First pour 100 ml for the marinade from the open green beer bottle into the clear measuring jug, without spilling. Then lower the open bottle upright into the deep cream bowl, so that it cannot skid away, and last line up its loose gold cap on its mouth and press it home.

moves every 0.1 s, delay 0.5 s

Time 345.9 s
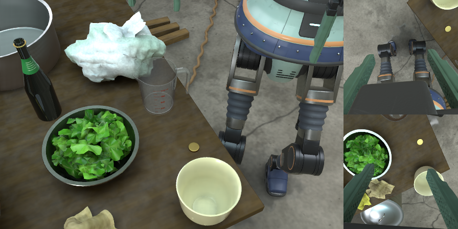C552 R491605401500600500598500479080e475564468 L572608358500600500402500520080e640559376

hold
R499501500500503499500
R497502500500508496500
R496504500501515494500
R494506500502520492500
R493507500502523491500
R492507500502524490500
R493508499503525490500
R493509498504525490500
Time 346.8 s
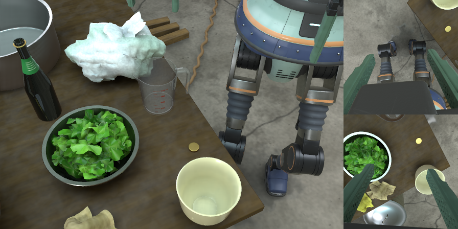C552 R490606401505600500594495467080e475565468 L572608358500600500402500520080e640559376

R493510497505526491500
R493511497505526491500
R493512497505525492500
R493512496506525492500
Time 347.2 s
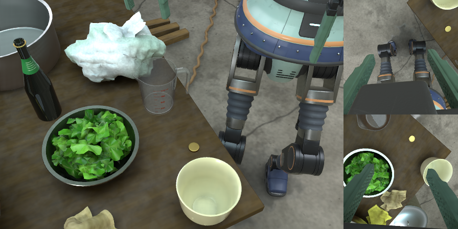C552 R487609401520598499575484436080e472570470 L572608358500600500402500520080e640559376

R493514496506526492500e498507503
R492515496506526493500
R492516495506526494500
R492517494507526495500
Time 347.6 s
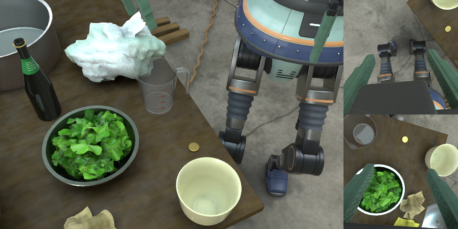C552 R484614400532595495543481412080e470575471 L572608358500600500402500520080e640559376

R492519494507526495500
R492520495507526496500
R491521495506526496500
R490521496506526497500
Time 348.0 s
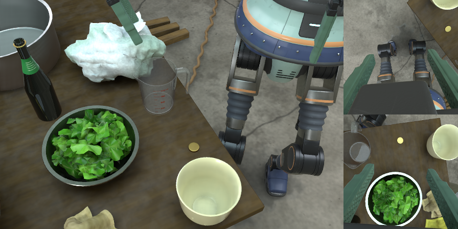C552 R480620398540591490504487401080e469578473 L572608358500600500402500520080e640559376

R490522497505527498500e505490507
R489523497504527498500
R488523498504527498500
R487524499503527499500
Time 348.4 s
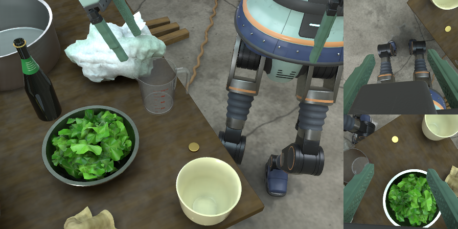C552 R477629395542589483465498406080e469580475 L572608358500600500402500520080e640559376

R487523500502527500500
R486521502501527500500
R485520503500527500500
R484520504499527500500
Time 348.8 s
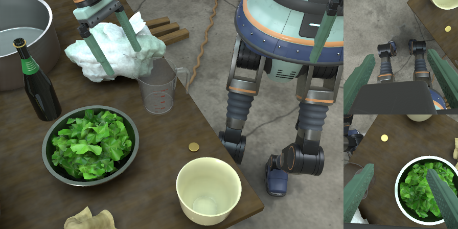C552 R473637394537589474434506425080e471577477 L572608358500600500402500520080e640559376

R483518504497528500500
R482515505495527500500
R481512506494527501500
R480509506493526502500
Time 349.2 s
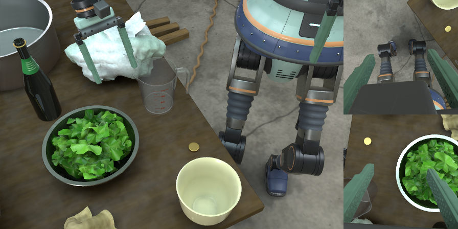C552 R466648394524590462408508462080e474572480 L572608358500600500402500520080e640559376

R479506506492526502500
R478504506490526502500
R477502507490525503500
R475499507489525504500
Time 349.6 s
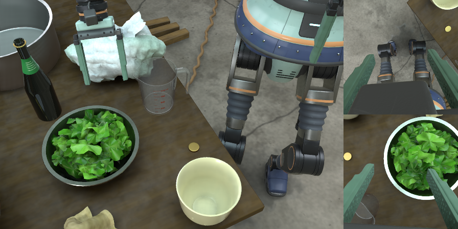C552 R458655397505587451400508502080e478566482 L572608358500600500402500520080e640559376

R474496507488524506500
R472495509488524507500
R469495510489524508500
R467495511490525509500
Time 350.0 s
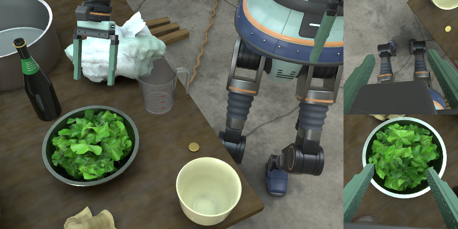C552 R449658400482579442408507539080e482559479 L572608358500600500402500520080e640559376

R468497513491525509500
R468500517493525510500
R469505521496525510500
R473511525499526509500
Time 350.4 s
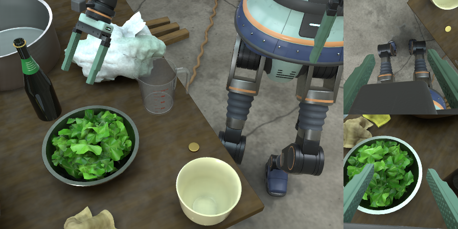C552 R437656404453566442428509568080e483555469 L572608358500600500402500520080e640559376

R479515529501526507500
R485518532503525505500
R491517530504521503500
R497514524504515502500
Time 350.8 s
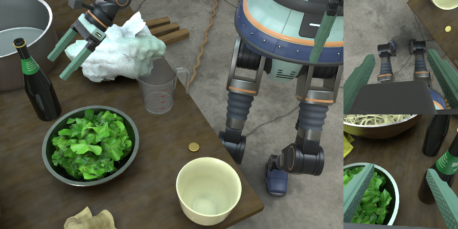C552 R423656411426552459456509590080e478559460 L572608358500600500402500520080e640559376

R500508515503509501500
R500503506
hold
R500500500
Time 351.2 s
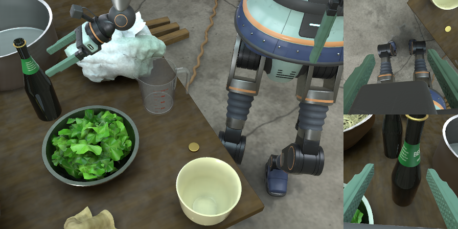C552 R417663423413547487487504599080e473567455 L572608358500600500402500520080e640559376

hold
hold
Re498503508
Re497505514
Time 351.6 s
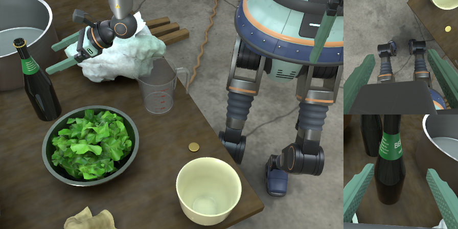C552 R417666428412547498498500600080e471572454 L572608358500600500402500520080e640559376

R499501499e496507514
R496504498e496509509
R492509497
R486516495
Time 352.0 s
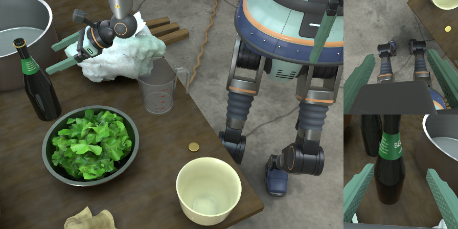C552 R417666428412547498498500600080e470572456 L572608358500600500402500520080e640559376

R480521492
R476527490
R474530490
R477529493
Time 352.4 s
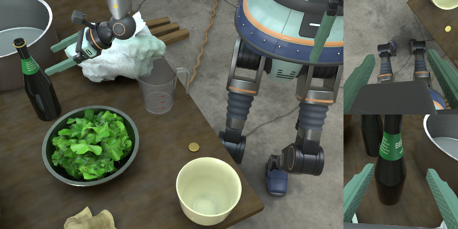C552 R415668427412547498498500600080e469576460 L572608358500600500402500520080e640559376

R482526496500500500500
R487521497
R491516498
R493512498
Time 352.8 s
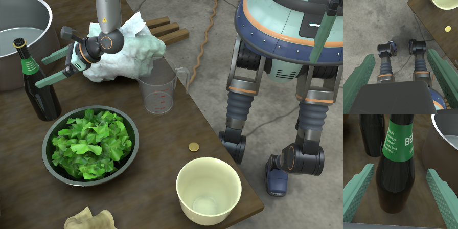C552 R405679423412547498498500600080e465592464 L572608358500600500402500520080e640559376

R495511499
R496509500
R497506500
hold
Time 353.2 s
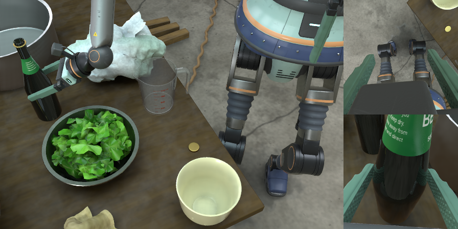C552 R398688422412547499499500600080e465609471 L572608358500600500402500520080e640559376

hold
hold
R500500500501500500460
R500500500501500500460
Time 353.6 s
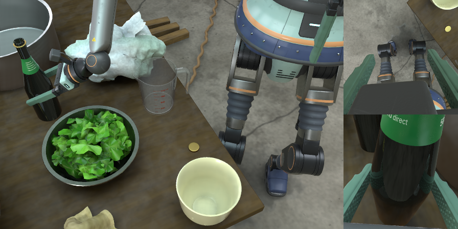C552 R396692422412547498498500600080e466615473 L572608358500600500402500520080e640559376

R500500500500500500460
R500500500500500500490
R500500500500500500490
R500500500500500500490
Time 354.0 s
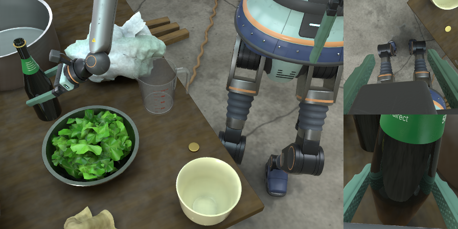C552 R396692422412547498498500600076e466616473 L572608358500600500402500520080e640559376

hold
hold
hold
hold
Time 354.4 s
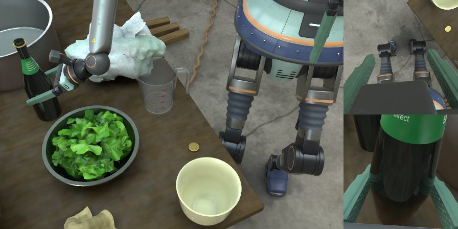C552 R396692422412547499498500600073e466616473 L572608358500600500402500520080e640559376

R500498500 L500498500
R500493500e501494501 L500493500e500493500
R500485499e501487501 L500486500e500485500
R499474499e499477500 L501479500e500480500
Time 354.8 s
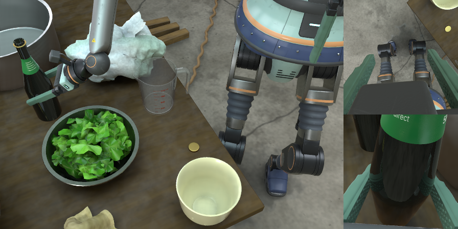C552 R396692422412547499498500600073e466616473 L572608358500600500402500520080e640559376

R500469499e498468498 L502474500e499478501
R501470499e498468497 L501476500e499478501
R501474499e499472498 L501479501e500479500
R501476500e500476500 L501480500e500479500
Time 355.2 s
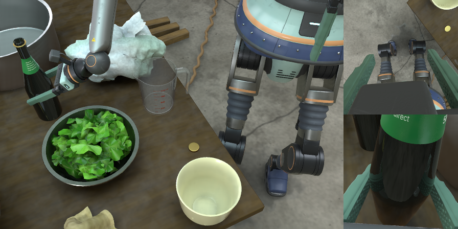C552 R396690422412547499498499600073e466613473 L572604358501600500402501520080e640556376

R500477500e500479501 L501480500e500480500
R501479500e500480501 L501481500e500481500
R501478500e500478500 L501481500e500481500
R501478500e500478500 L501481500e500480499
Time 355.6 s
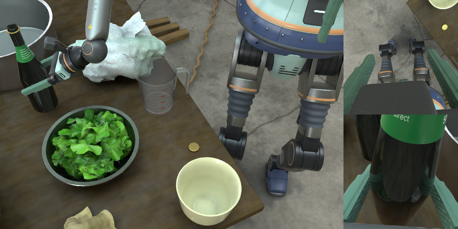C552 R396679422412547499498500600073e466601472 L572594358500600500402500520080e640547376

R501477500e500478500 L501480500e500479499
R501480500e501482502 L501482500e501480499
R501486500e501489502 L501488500e502484499
R501494500e501497501
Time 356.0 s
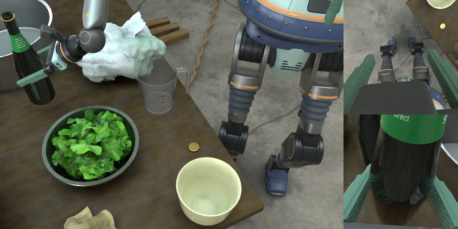C552 R396670422412547499498500600073e466593473 L572585358500600500402500520080e640538376

Re500500500
hold
hold
hold
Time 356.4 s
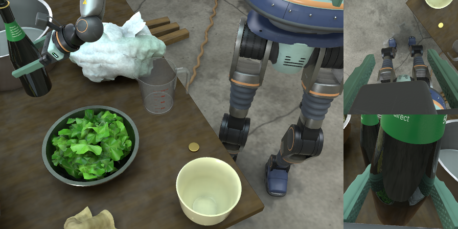C552 R396663422412547499498500600073e466586473 L572578358500600500402500520080e640530376

R501490500
R502482499
R507473497
R515470495
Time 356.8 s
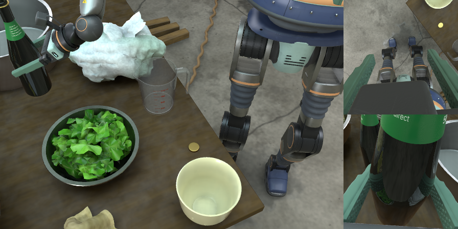C552 R396663422412547499498500600073e466587473 L572578358500600500402501520080e640529376

R528473490
R541482486
R548491483499500500500
R550496482498500500500
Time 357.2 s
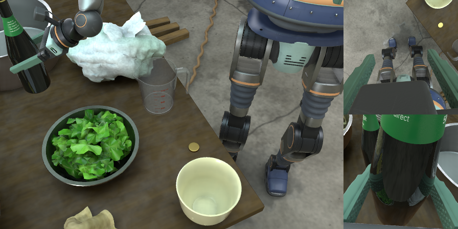C552 R396658422412547498498500600073e465582472 L572578358500600500402501520080e640529376

R550498482497500500500
R551498481496500500500
R551498480495500499500
R551498479494500499500
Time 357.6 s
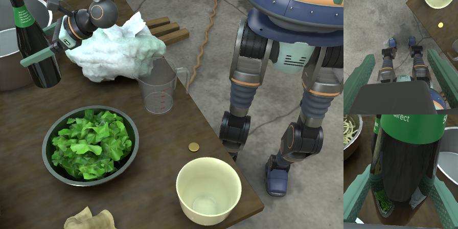C552 R413649416412547498498500600073e464571467 L572578358500600500402501520080e640529376

R551498479492500500500
R551499480491500500500
R551500481489500499500
R550501480487499499500
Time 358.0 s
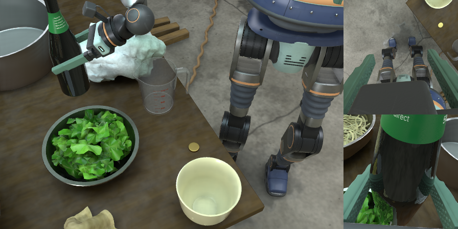C552 R433649408412547496498504600073e468594473 L572578358500600500402501520080e640529376

R548503480485499499500
R545505482483500499500
R539507484482500499500e530530496
R533509486482500499500e535530505
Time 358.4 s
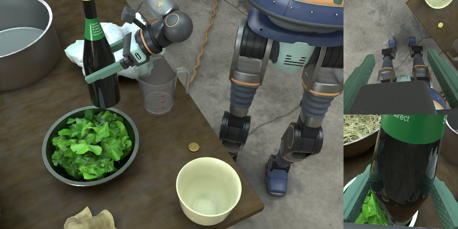C552 R452649400412546492499515599073e474609470 L572578358500600500402501520080e640529376

R526512490482500499500e533525511
R520514492482500499500e528519514
R514518494482499500500e524513515
R509522495482500500500e518508514
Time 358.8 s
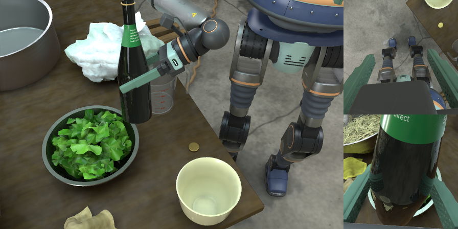C552 R474652390412543480498540591073e488628463 L572578358500600500402500520080e640529376

R505526497482500499500
R503527498483499499500
R502527500485499499500
R501523500487500499500
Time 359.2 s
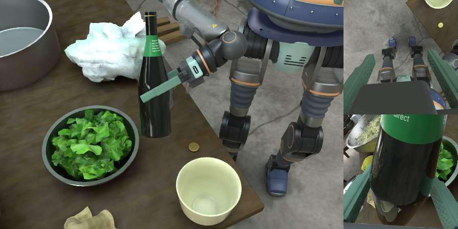C552 R482660386412536469499563578073e501636468 L572578358500600500402500520080e640529376

R500518500490500500500
R501512500493500500500
R501505500496500499500
R501499500498500500500
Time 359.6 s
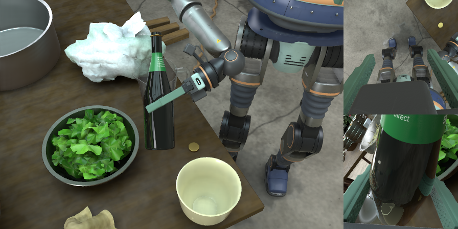C552 R484673385413528460499580560073e506638471 L572578358500600500402500520080e640529376

hold
hold
R499497497496500500500
R499497494493500500500
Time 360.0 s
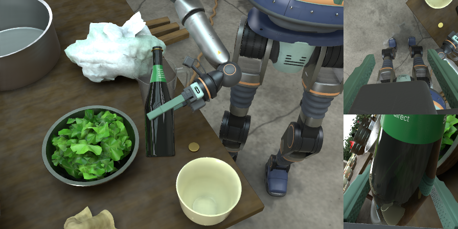C552 R484679385413524458499586551073e508639471 L572578358500600500402500520080e640529376

R500497492490500499500
R501496492487500499500
R501495493485500499500
R501495495485500499500
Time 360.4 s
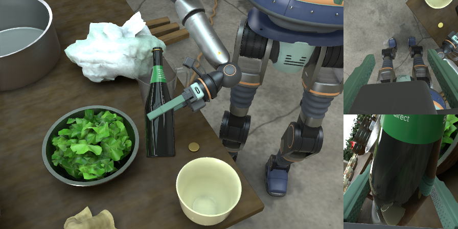C552 R484679384413523457499587549073e508639471 L572578358500600500402500520080e640529376

R501496496487500500500
R501496497489500500500
R501496499490500500500
R500495499491500500500
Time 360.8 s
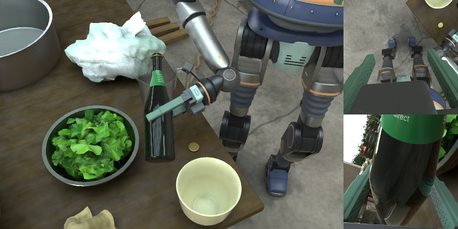C552 R483678381413516454500595533073e509640469 L572578358500600500402500520080e640529376

R500493500493500500500
R500491500493500499500
R500492500494500499500
R500492500495500500500
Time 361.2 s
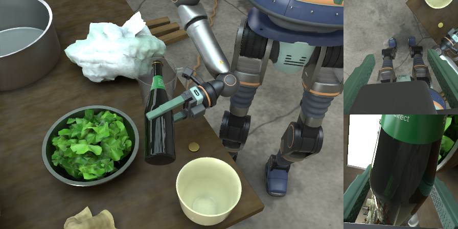C552 R483677380413508452500599516073e511641468 L572578358500600500402500520080e640529376

R500493501495500500500
R500493501495500500500
R500494501
R500496500498500500500
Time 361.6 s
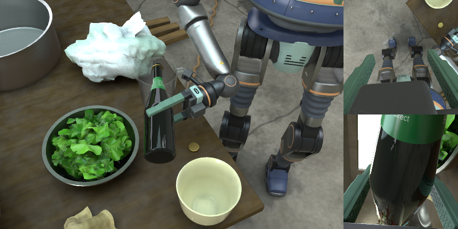C552 R483675379413503451500600506073e511641468 L572578358500600500402500520080e640529376

R500497500
hold
hold
hold
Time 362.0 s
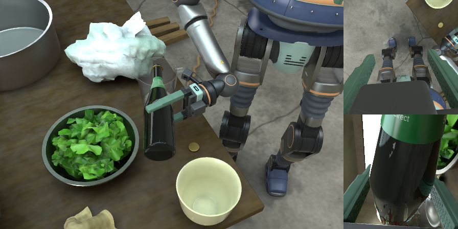C552 R483673380413500451500600500073e511641468 L572578358500600500402500520080e640529376

R501498500499500500500
hold
R501499500500500500500
R500501500502500501500
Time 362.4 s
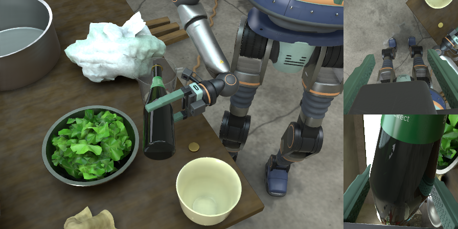C552 R483673380413500451500600499073e511641468 L572578358500600500402500520080e640529376

R500506500507500501500
R500510500511500500500
R500509501514500500500
R501506503517500501500
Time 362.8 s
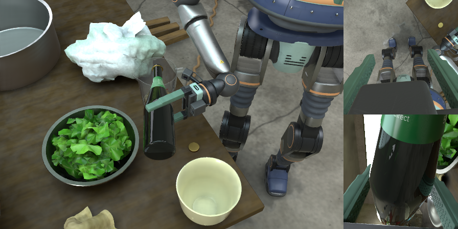C552 R483673380413500451500600499073e511641468 L572578358500600500402500520080e640529376

R500503505518500501500
R500502507517500501500e493497503
R500501508514500501500
R500500507512500501500
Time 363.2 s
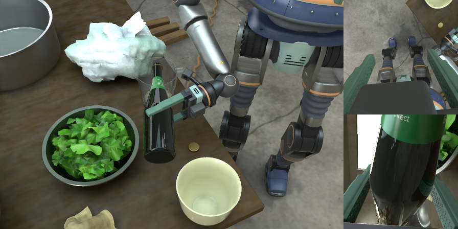C552 R483677380413507452500599515073e511641468 L572578358500600500402500520080e640529376

R500499506508500501500
R500498504505500500500
R501498502502500500500
hold
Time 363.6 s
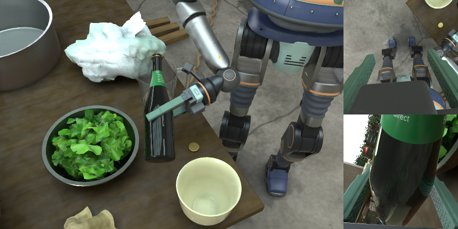C552 R483679382413519455499591541073e509640470 L572578358500600500402500520080e640529376

hold
hold
hold
R500498500500500500500
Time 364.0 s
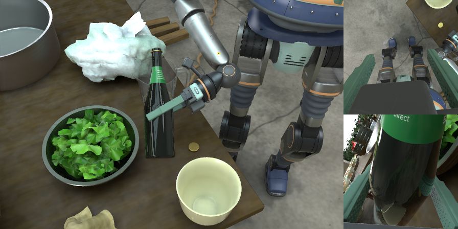C552 R483679384413524457499587550073e508639471 L572578358500600500402500520080e640529376

hold
hold
hold
hold
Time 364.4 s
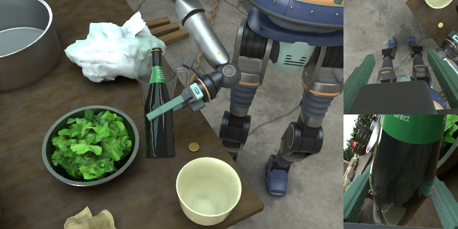C552 R483679384413523457499587550073e508639471 L572578358500600500402500520080e640529376

hold
hold
hold
hold
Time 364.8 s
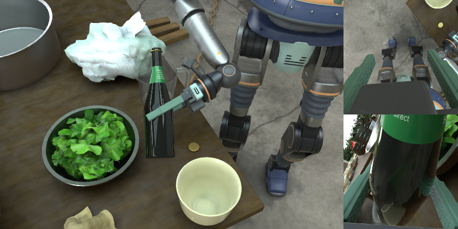C552 R483679384413524458499586550073e508639471 L572578358500600500402500520080e640529376

hold
hold
R502492497502500501500
R504485492505501502500
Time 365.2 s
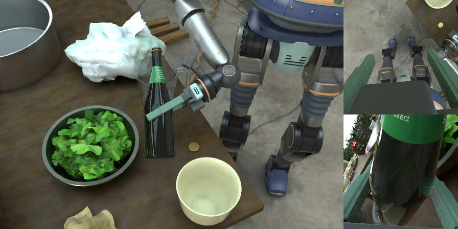C552 R483679384413524458499587550073e508639471 L572578358500600500402500520080e640529376

R507476484508501503500
R509470479511500504500
R511465476514499504500
R513465475516499504500
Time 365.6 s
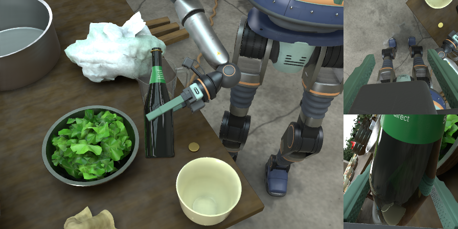C552 R483678384412524458499586552073e508639470 L572578358500600500402500520080e640529376

R515467474516498504500
R516471473516497503500
R517476473515496503500
R517480474515495503500e519501470
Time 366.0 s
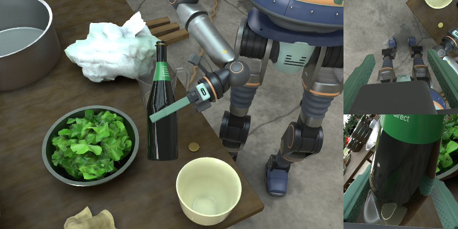C552 R487667375411527463495575566073e510641462 L572578358500600500402500520080e640529376

R518485475516495502500e528503475
R519489475516494501500e527500475
R521494475515493502500
R521497476515493502500
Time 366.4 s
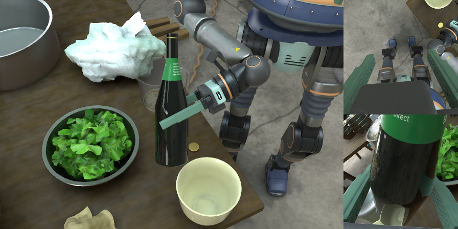C552 R493654364411532467490555583073e514642447 L572578358500600500402500520080e640529376

R521500477515492501500
R521501478515491501500
R521502480513491501500
R520502483512492501500
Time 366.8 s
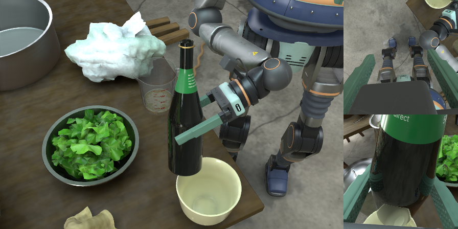C552 R499650354413538469483536592073e522642438 L572578358500600500402500520080e640529376

R516502487509494501500
R511501491506496500500
R506499496503497500500
hold
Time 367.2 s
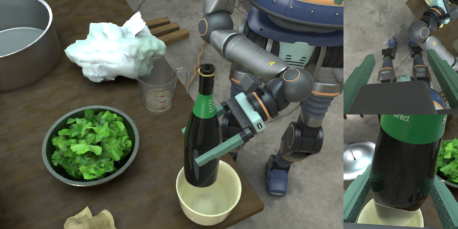C552 R509652343416544468470511595073e529638425 L572578358500600500402500520080e640529376

hold
hold
hold
Re495498496
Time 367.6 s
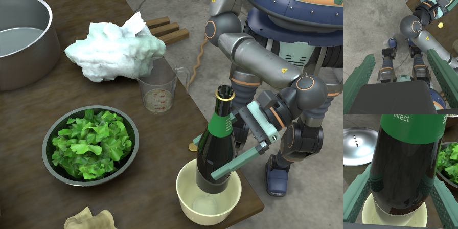C552 R514653338418547467463501593073e531636421 L572578358500600500402500520080e640529376

R501498500e490495493
R500498500500500500500e489494492
R499504500e496498498
R498512500e502502503
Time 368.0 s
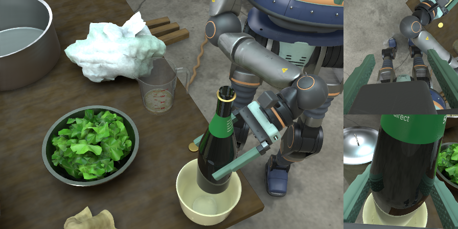C552 R514653338418547467463501593073e531636421 L572578358500600500402500520080e640529376

R498522500
R497532500
R498541500
R499546500
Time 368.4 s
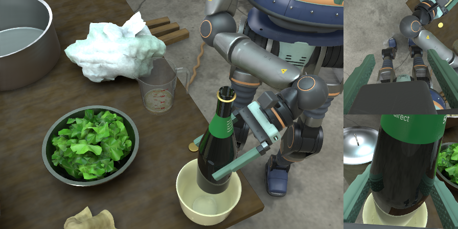C552 R514654338418547467463500593073e528635420 L572578358500600500402500520080e640529376

R501543501
R501537501
R502527500
R501518500e502496492
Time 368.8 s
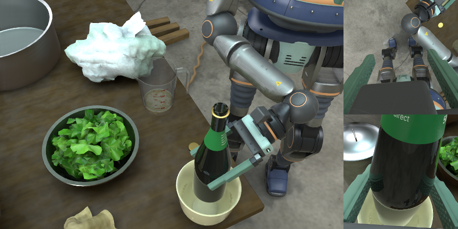C552 R512668338418547467463500593073e530636422 L572578358500600500402500520080e640529376

R502512500e499495492
R500509501e499496494
R501506501e500498496
R500504500e500499496
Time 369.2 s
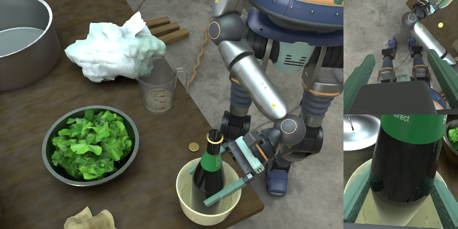C552 R512685338418547467463500593073e534636421 L572578358500600500402500520080e640529376

R500505501500500500500e500500498
hold
hold
R500502501
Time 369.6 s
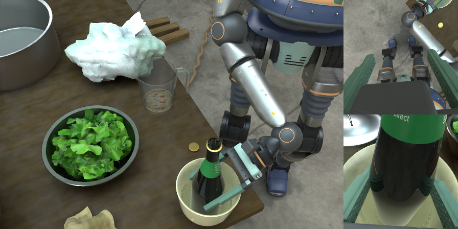C552 R512689338418547467463500593073e534634418 L572578358500600500402500520080e640529376

R499502501500500500510
R499501501
hold
hold
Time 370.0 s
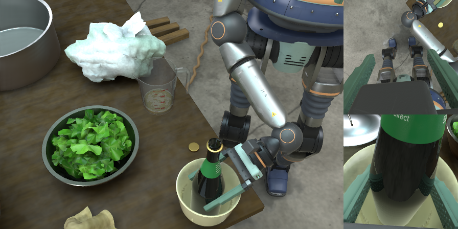C552 R512689338418547467463500593073e533634417 L572578358500600500402500520080e640529376

R501500501
R505495502
R511489505
R518481509
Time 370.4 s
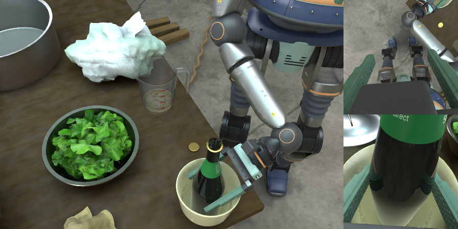C552 R512689338418547467463500593080e533634417 L572578358500600500402500520080e640529376

R524473512501500499500
R526468516503498498500
R524470520506495496500
R515477522509491494500
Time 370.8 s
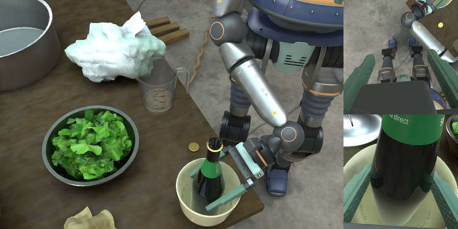C552 R514687338418547467463500593080e533635418 L572578358500600500402500520080e640529376

R506484524512488492500
R496494525515486489500
R491501524516484488470
R490506524516483488500
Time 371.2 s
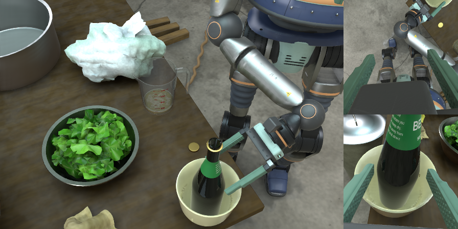C552 R525674345421551466459498591080e531637423 L572578358500600500402500520080e640529376

R490510525517484488500
R490515526517484488500
R491519526516483488500
R491524526516483488500
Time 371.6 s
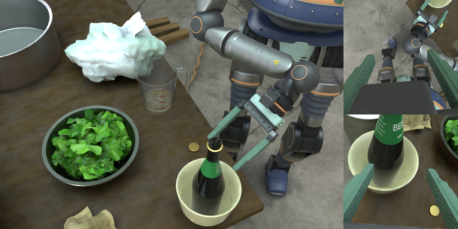C552 R525671355438569463440489579074e518640433 L572578358500600500402500520080e640529376

R491528527517484488500
R491533528517484487500
R490536529516484487500
R491535527515485488500
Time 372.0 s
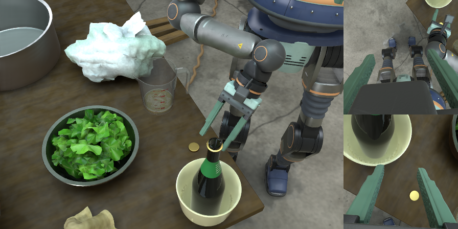C552 R521677367462587469419485557050e505638444 L572578358500600500402500520080e640529376

R492532524514486490500
R494526518511489492500
R496518513507492494500
R498509507
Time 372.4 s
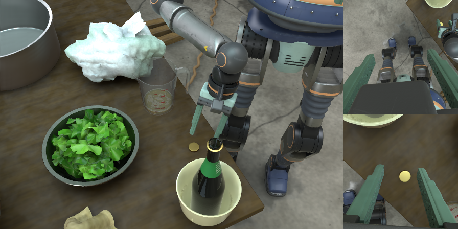C552 R518688377483597482407490536050e497634450 L572578358500600500402500520080e640529376

R499503502501499499500
R500500500
hold
R500501500
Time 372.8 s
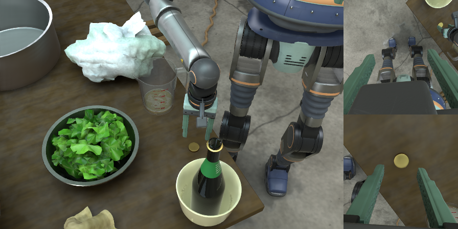C552 R515702386499600499401500515050e491630454 L572578358500600500402500520080e640529376

R500506500
R501513499
R500521499e510508498
R500526499
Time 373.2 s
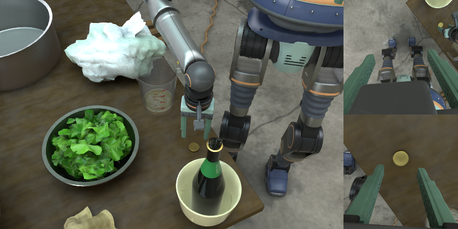C552 R515702387500600500401500514050e491630454 L572578358500600500402500520080e640529376

R501525500
R500519499
R500514500
R500509500
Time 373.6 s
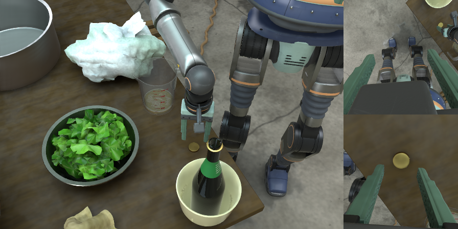C552 R515708387500600500401500514050e493632454 L572578358500600500402500520080e640529376

R500507500 L500500500
R500508500
R500509500
hold
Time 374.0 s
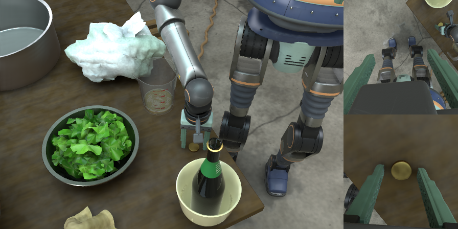C552 R515716387500600500401500514050e496634453 L572578358500600500402500520080e640529376

hold
R499504499
R499500499501500501460
R499499499501500501460
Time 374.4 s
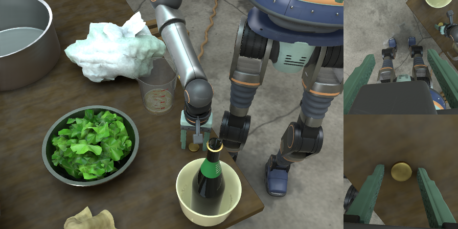C552 R515716387500600499401501514050e496634452 L572578359500600500402500520080e640529376

R498499499500500500460
R500499500500500500465
R500500500
hold
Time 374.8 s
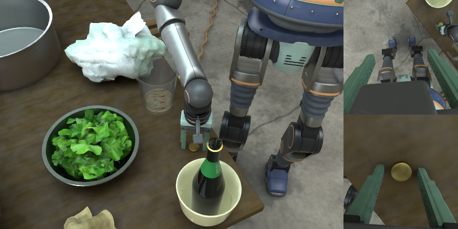C552 R515716386500600500401500514044e496634452 L572578358500600500402500520080e640529376

R500499500
R500497500
R500493500
R500487500
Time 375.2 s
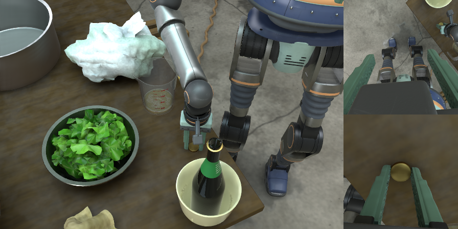C552 R515716386500600500401500514031e496634452 L572578358500600500402500520080e640529376

R499480500
R499469500
R500460499e489492503
R500453499e489491501
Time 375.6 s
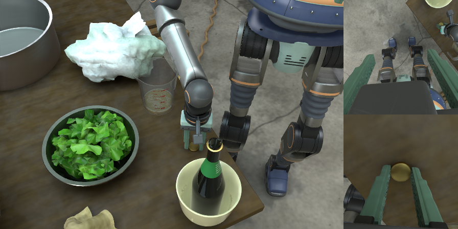C552 R515715386500600500401500514030e496634452 L572578358500600500402500520080e640529376

R499451499e489490498
R500449496
R500450495e487486488
R500449493500500500500e480477481
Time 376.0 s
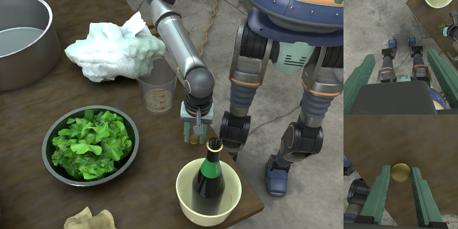C552 R515702386500600500401500514030e492631453 L572578358500600500402500520080e640529376

R500450492e477471477
R501451490e480469475
R501450488e483466474
R501453486e488467473
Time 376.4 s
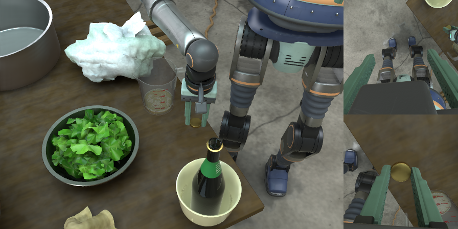C552 R515680385500600500401500514030e486626451 L572578358500600500402500520080e640529376

R502454482e492467471
R503457475e497468468
R504462468e503468465
R506471460e508469463
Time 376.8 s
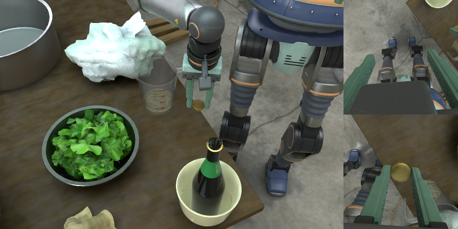C552 R515658381500600500401500514030e477612440 L572578358500600500402500520080e640529376

R506479455e513471463
R506488455e517478466
R506494458e520487470
R505499467e518494477
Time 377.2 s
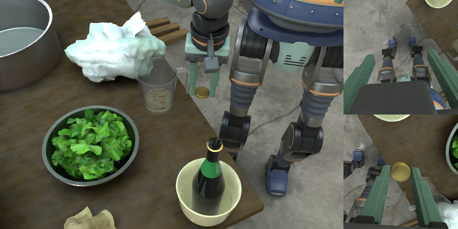C552 R516639371500600500401500514030e476598427 L572578358500600500402500520080e640529376

R504501478499500501500
R502501489
hold
hold
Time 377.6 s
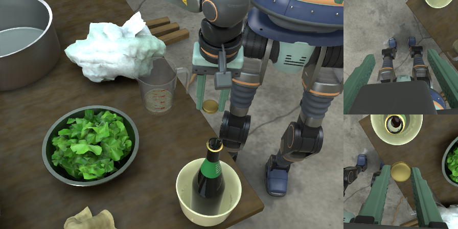C552 R518633352501600501401500514030e482589412 L572578358500600500402500520080e640529376

hold
R500502498
R500505495
R501510491
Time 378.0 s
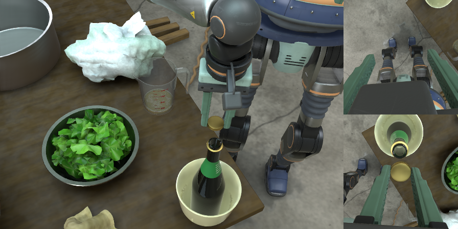C552 R519633346500600500401500514030e486588408 L572578358500600500402500520080e640529376

R501513488
R501514490
R501512494
R500510497
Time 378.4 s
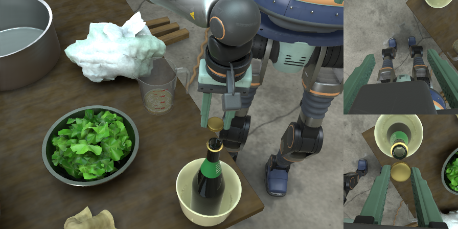C552 R519634346500600500401500514030e486588407 L572578358500600500402500520080e640529376

R500507499
R500506500
R500508500
R500508500
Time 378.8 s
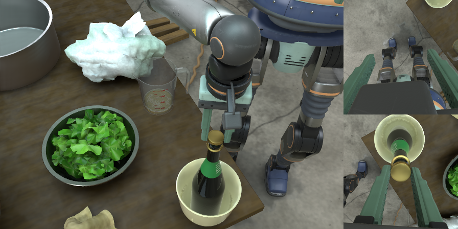C552 R519640341500600500401500514030e489590405 L572578358500600500402500520080e640529376

R499508501
R499508501
hold
hold
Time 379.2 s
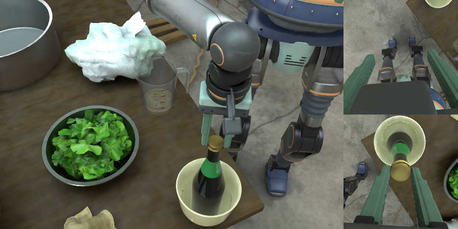C552 R519641341500600499401500514031e489591405 L572578358500600500402500520080e640529376

R499504501
R499501501501500500510
hold
hold
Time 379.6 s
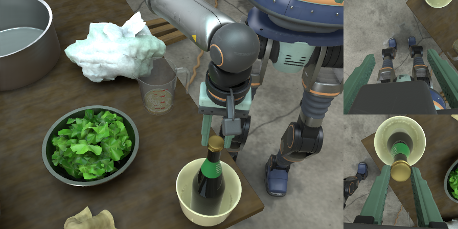C552 R519641341500600499401500514030e489591405 L572578358500600500402500520080e640529376

hold
R500498500
R500494500
R500490500
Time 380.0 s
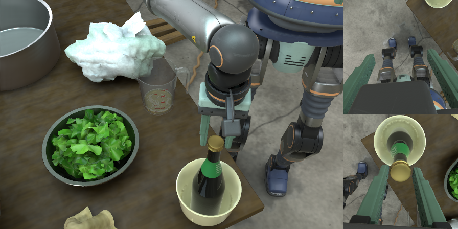C552 R519642341500600500401500514040e489591405 L572578358500600500402500520080e640529376

R500492500
hold
hold
R500500500500500500474
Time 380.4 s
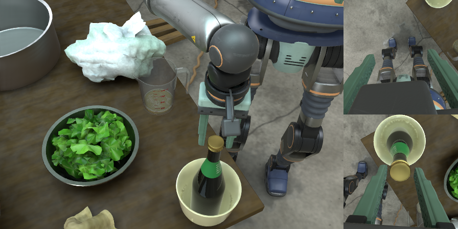C552 R519641341500600500401500514040e489591405 L572578358500600500402500520080e640529376

hold
hold
hold
hold
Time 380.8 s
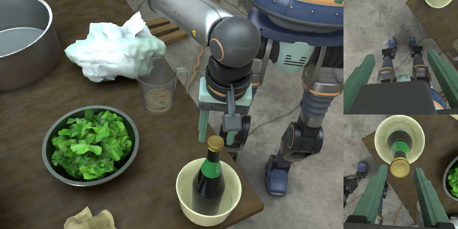C552 R519639341500600500401500514040e489590405 L572578358500600500402500520080e640529376

hold
hold
R500504500
R500509500
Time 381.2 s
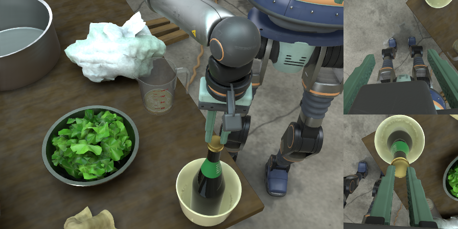C552 R519638341500600500401500514014e489590405 L572578358500600500402500520080e640529376

R500512500
R500516500
R500521501
R499525502
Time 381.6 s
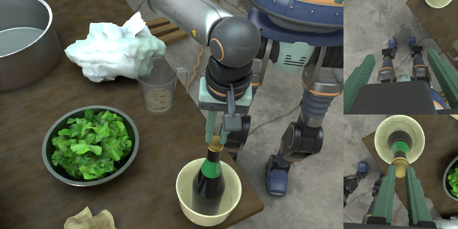C552 R519639341500600500401500514014e489590405 L572578358500600500402500520080e640529376

R499528502
R498529503
R498530503
hold
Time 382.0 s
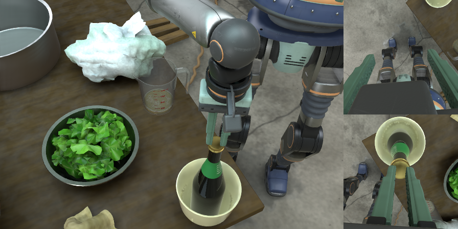C552 R519640340500600498401500514015e489590405 L572578359500600499402500520080e640529376

hold
R498528504
R498521504
R497513503
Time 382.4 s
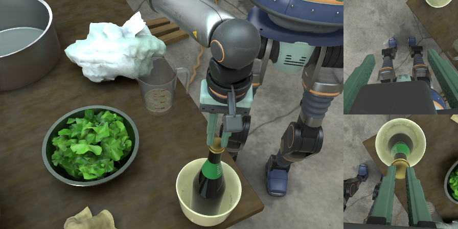C552 R520640340500600497401501514015e489591405 L572578359500600499402500520080e640529376

R497505503
R498498503502500500528
R499497502
R500497500
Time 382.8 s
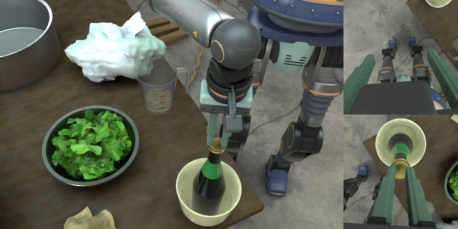C552 R520640340500600498401500514015e489591405 L572578359500600499402500520080e640529376

hold
hold
hold
R500501500
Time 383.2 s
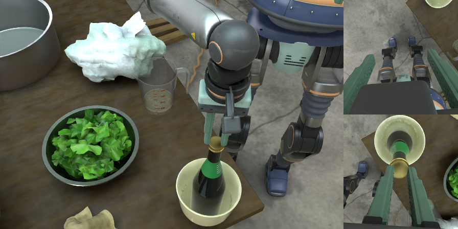C552 R519639341500600500401500514029e489590405 L572578358500600500402500520080e640529376

R500506500
R500510500500500500460
R500508500500500500460
R500503500500500500464
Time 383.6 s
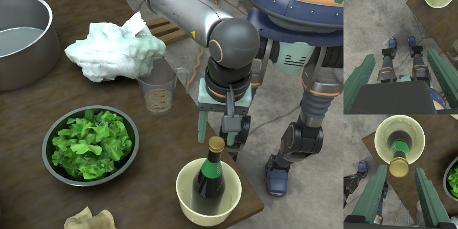C552 R519639341500600500401500514043e489590405 L572578358500600500402500520080e640529376

hold
hold
R500499500
R500497500
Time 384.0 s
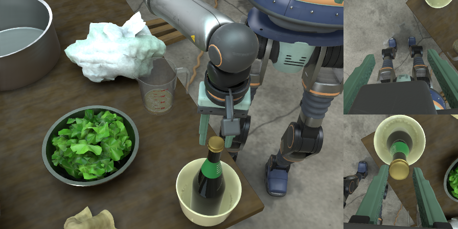C552 R519641341500600500401500514031e490591405 L572578358500600500402500520080e640529376

hold
hold
hold
R501499500
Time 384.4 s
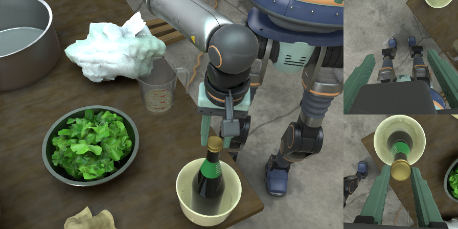C552 R519641341500600500401500514030e490591405 L572578358500600500402500520080e640529376

R501501500499500500520
hold
hold
hold
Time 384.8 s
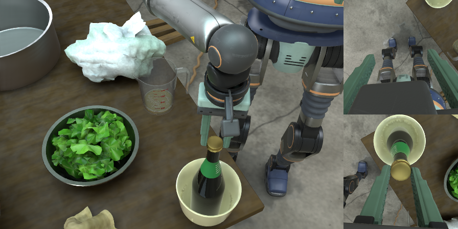C552 R519641341500600500401500514030e489591405 L572578358500600500402500520080e640529376

R499501500501500501530
R499496500
R500490500500500500500
R501482500
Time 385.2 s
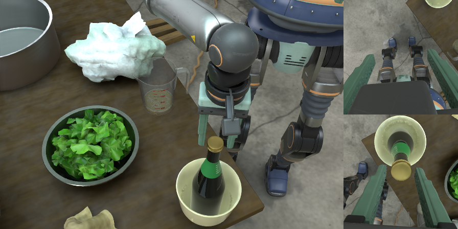C552 R519641341500600499401501514050e489591405 L572578358500600500402500520080e640529376

R500474500
R500471500
R500472500e498482498
R500479500e498482498
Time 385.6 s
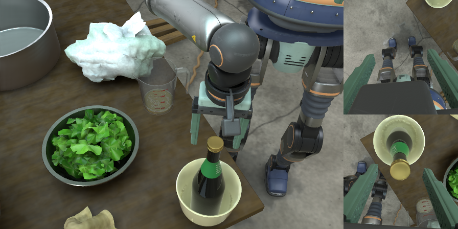C552 R519640341500600500401500514077e490590405 L572578358500600500402500520080e640529376

R499486500e498486499
R500494500e499493500
hold
hold
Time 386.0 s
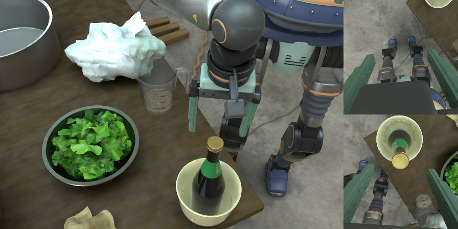C552 R519628341500600500401500514080e489585404 L572578358500600500402500520080e640529376

hold
hold
hold
hold
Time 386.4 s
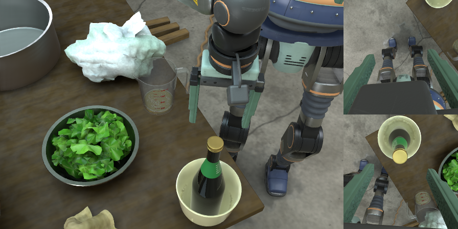C552 R519624341500600500401500514080e489581403 L572578358500600500402500520080e640529376

hold
hold
hold
hold
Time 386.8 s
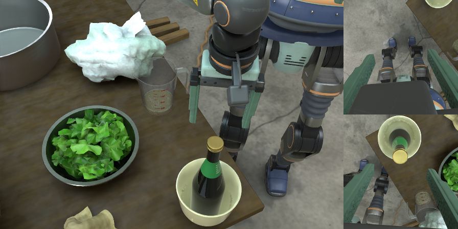C552 R519624341500600500401500514080e489581403 L572578358500600500402500520080e640529376

hold
hold
hold
hold
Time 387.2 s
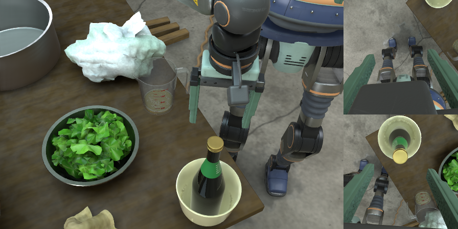C552 R519624341500600500401500514080e489581403 L572578358500600500402500520080e640529376

hold
hold
hold
hold
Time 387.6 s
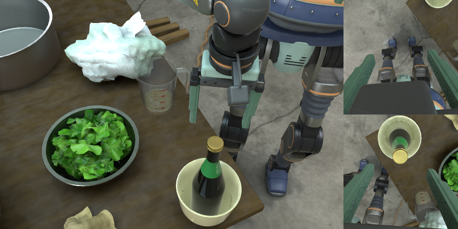C552 R519624341500600500401500514080e489581403 L572578358500600500402500520080e640529376

hold
hold
hold
hold
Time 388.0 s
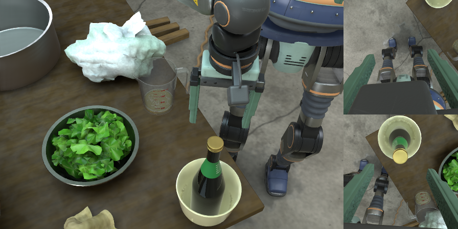C552 R519624341500600500401500514080e489581403 L572578358500600500402500520080e640529376

done
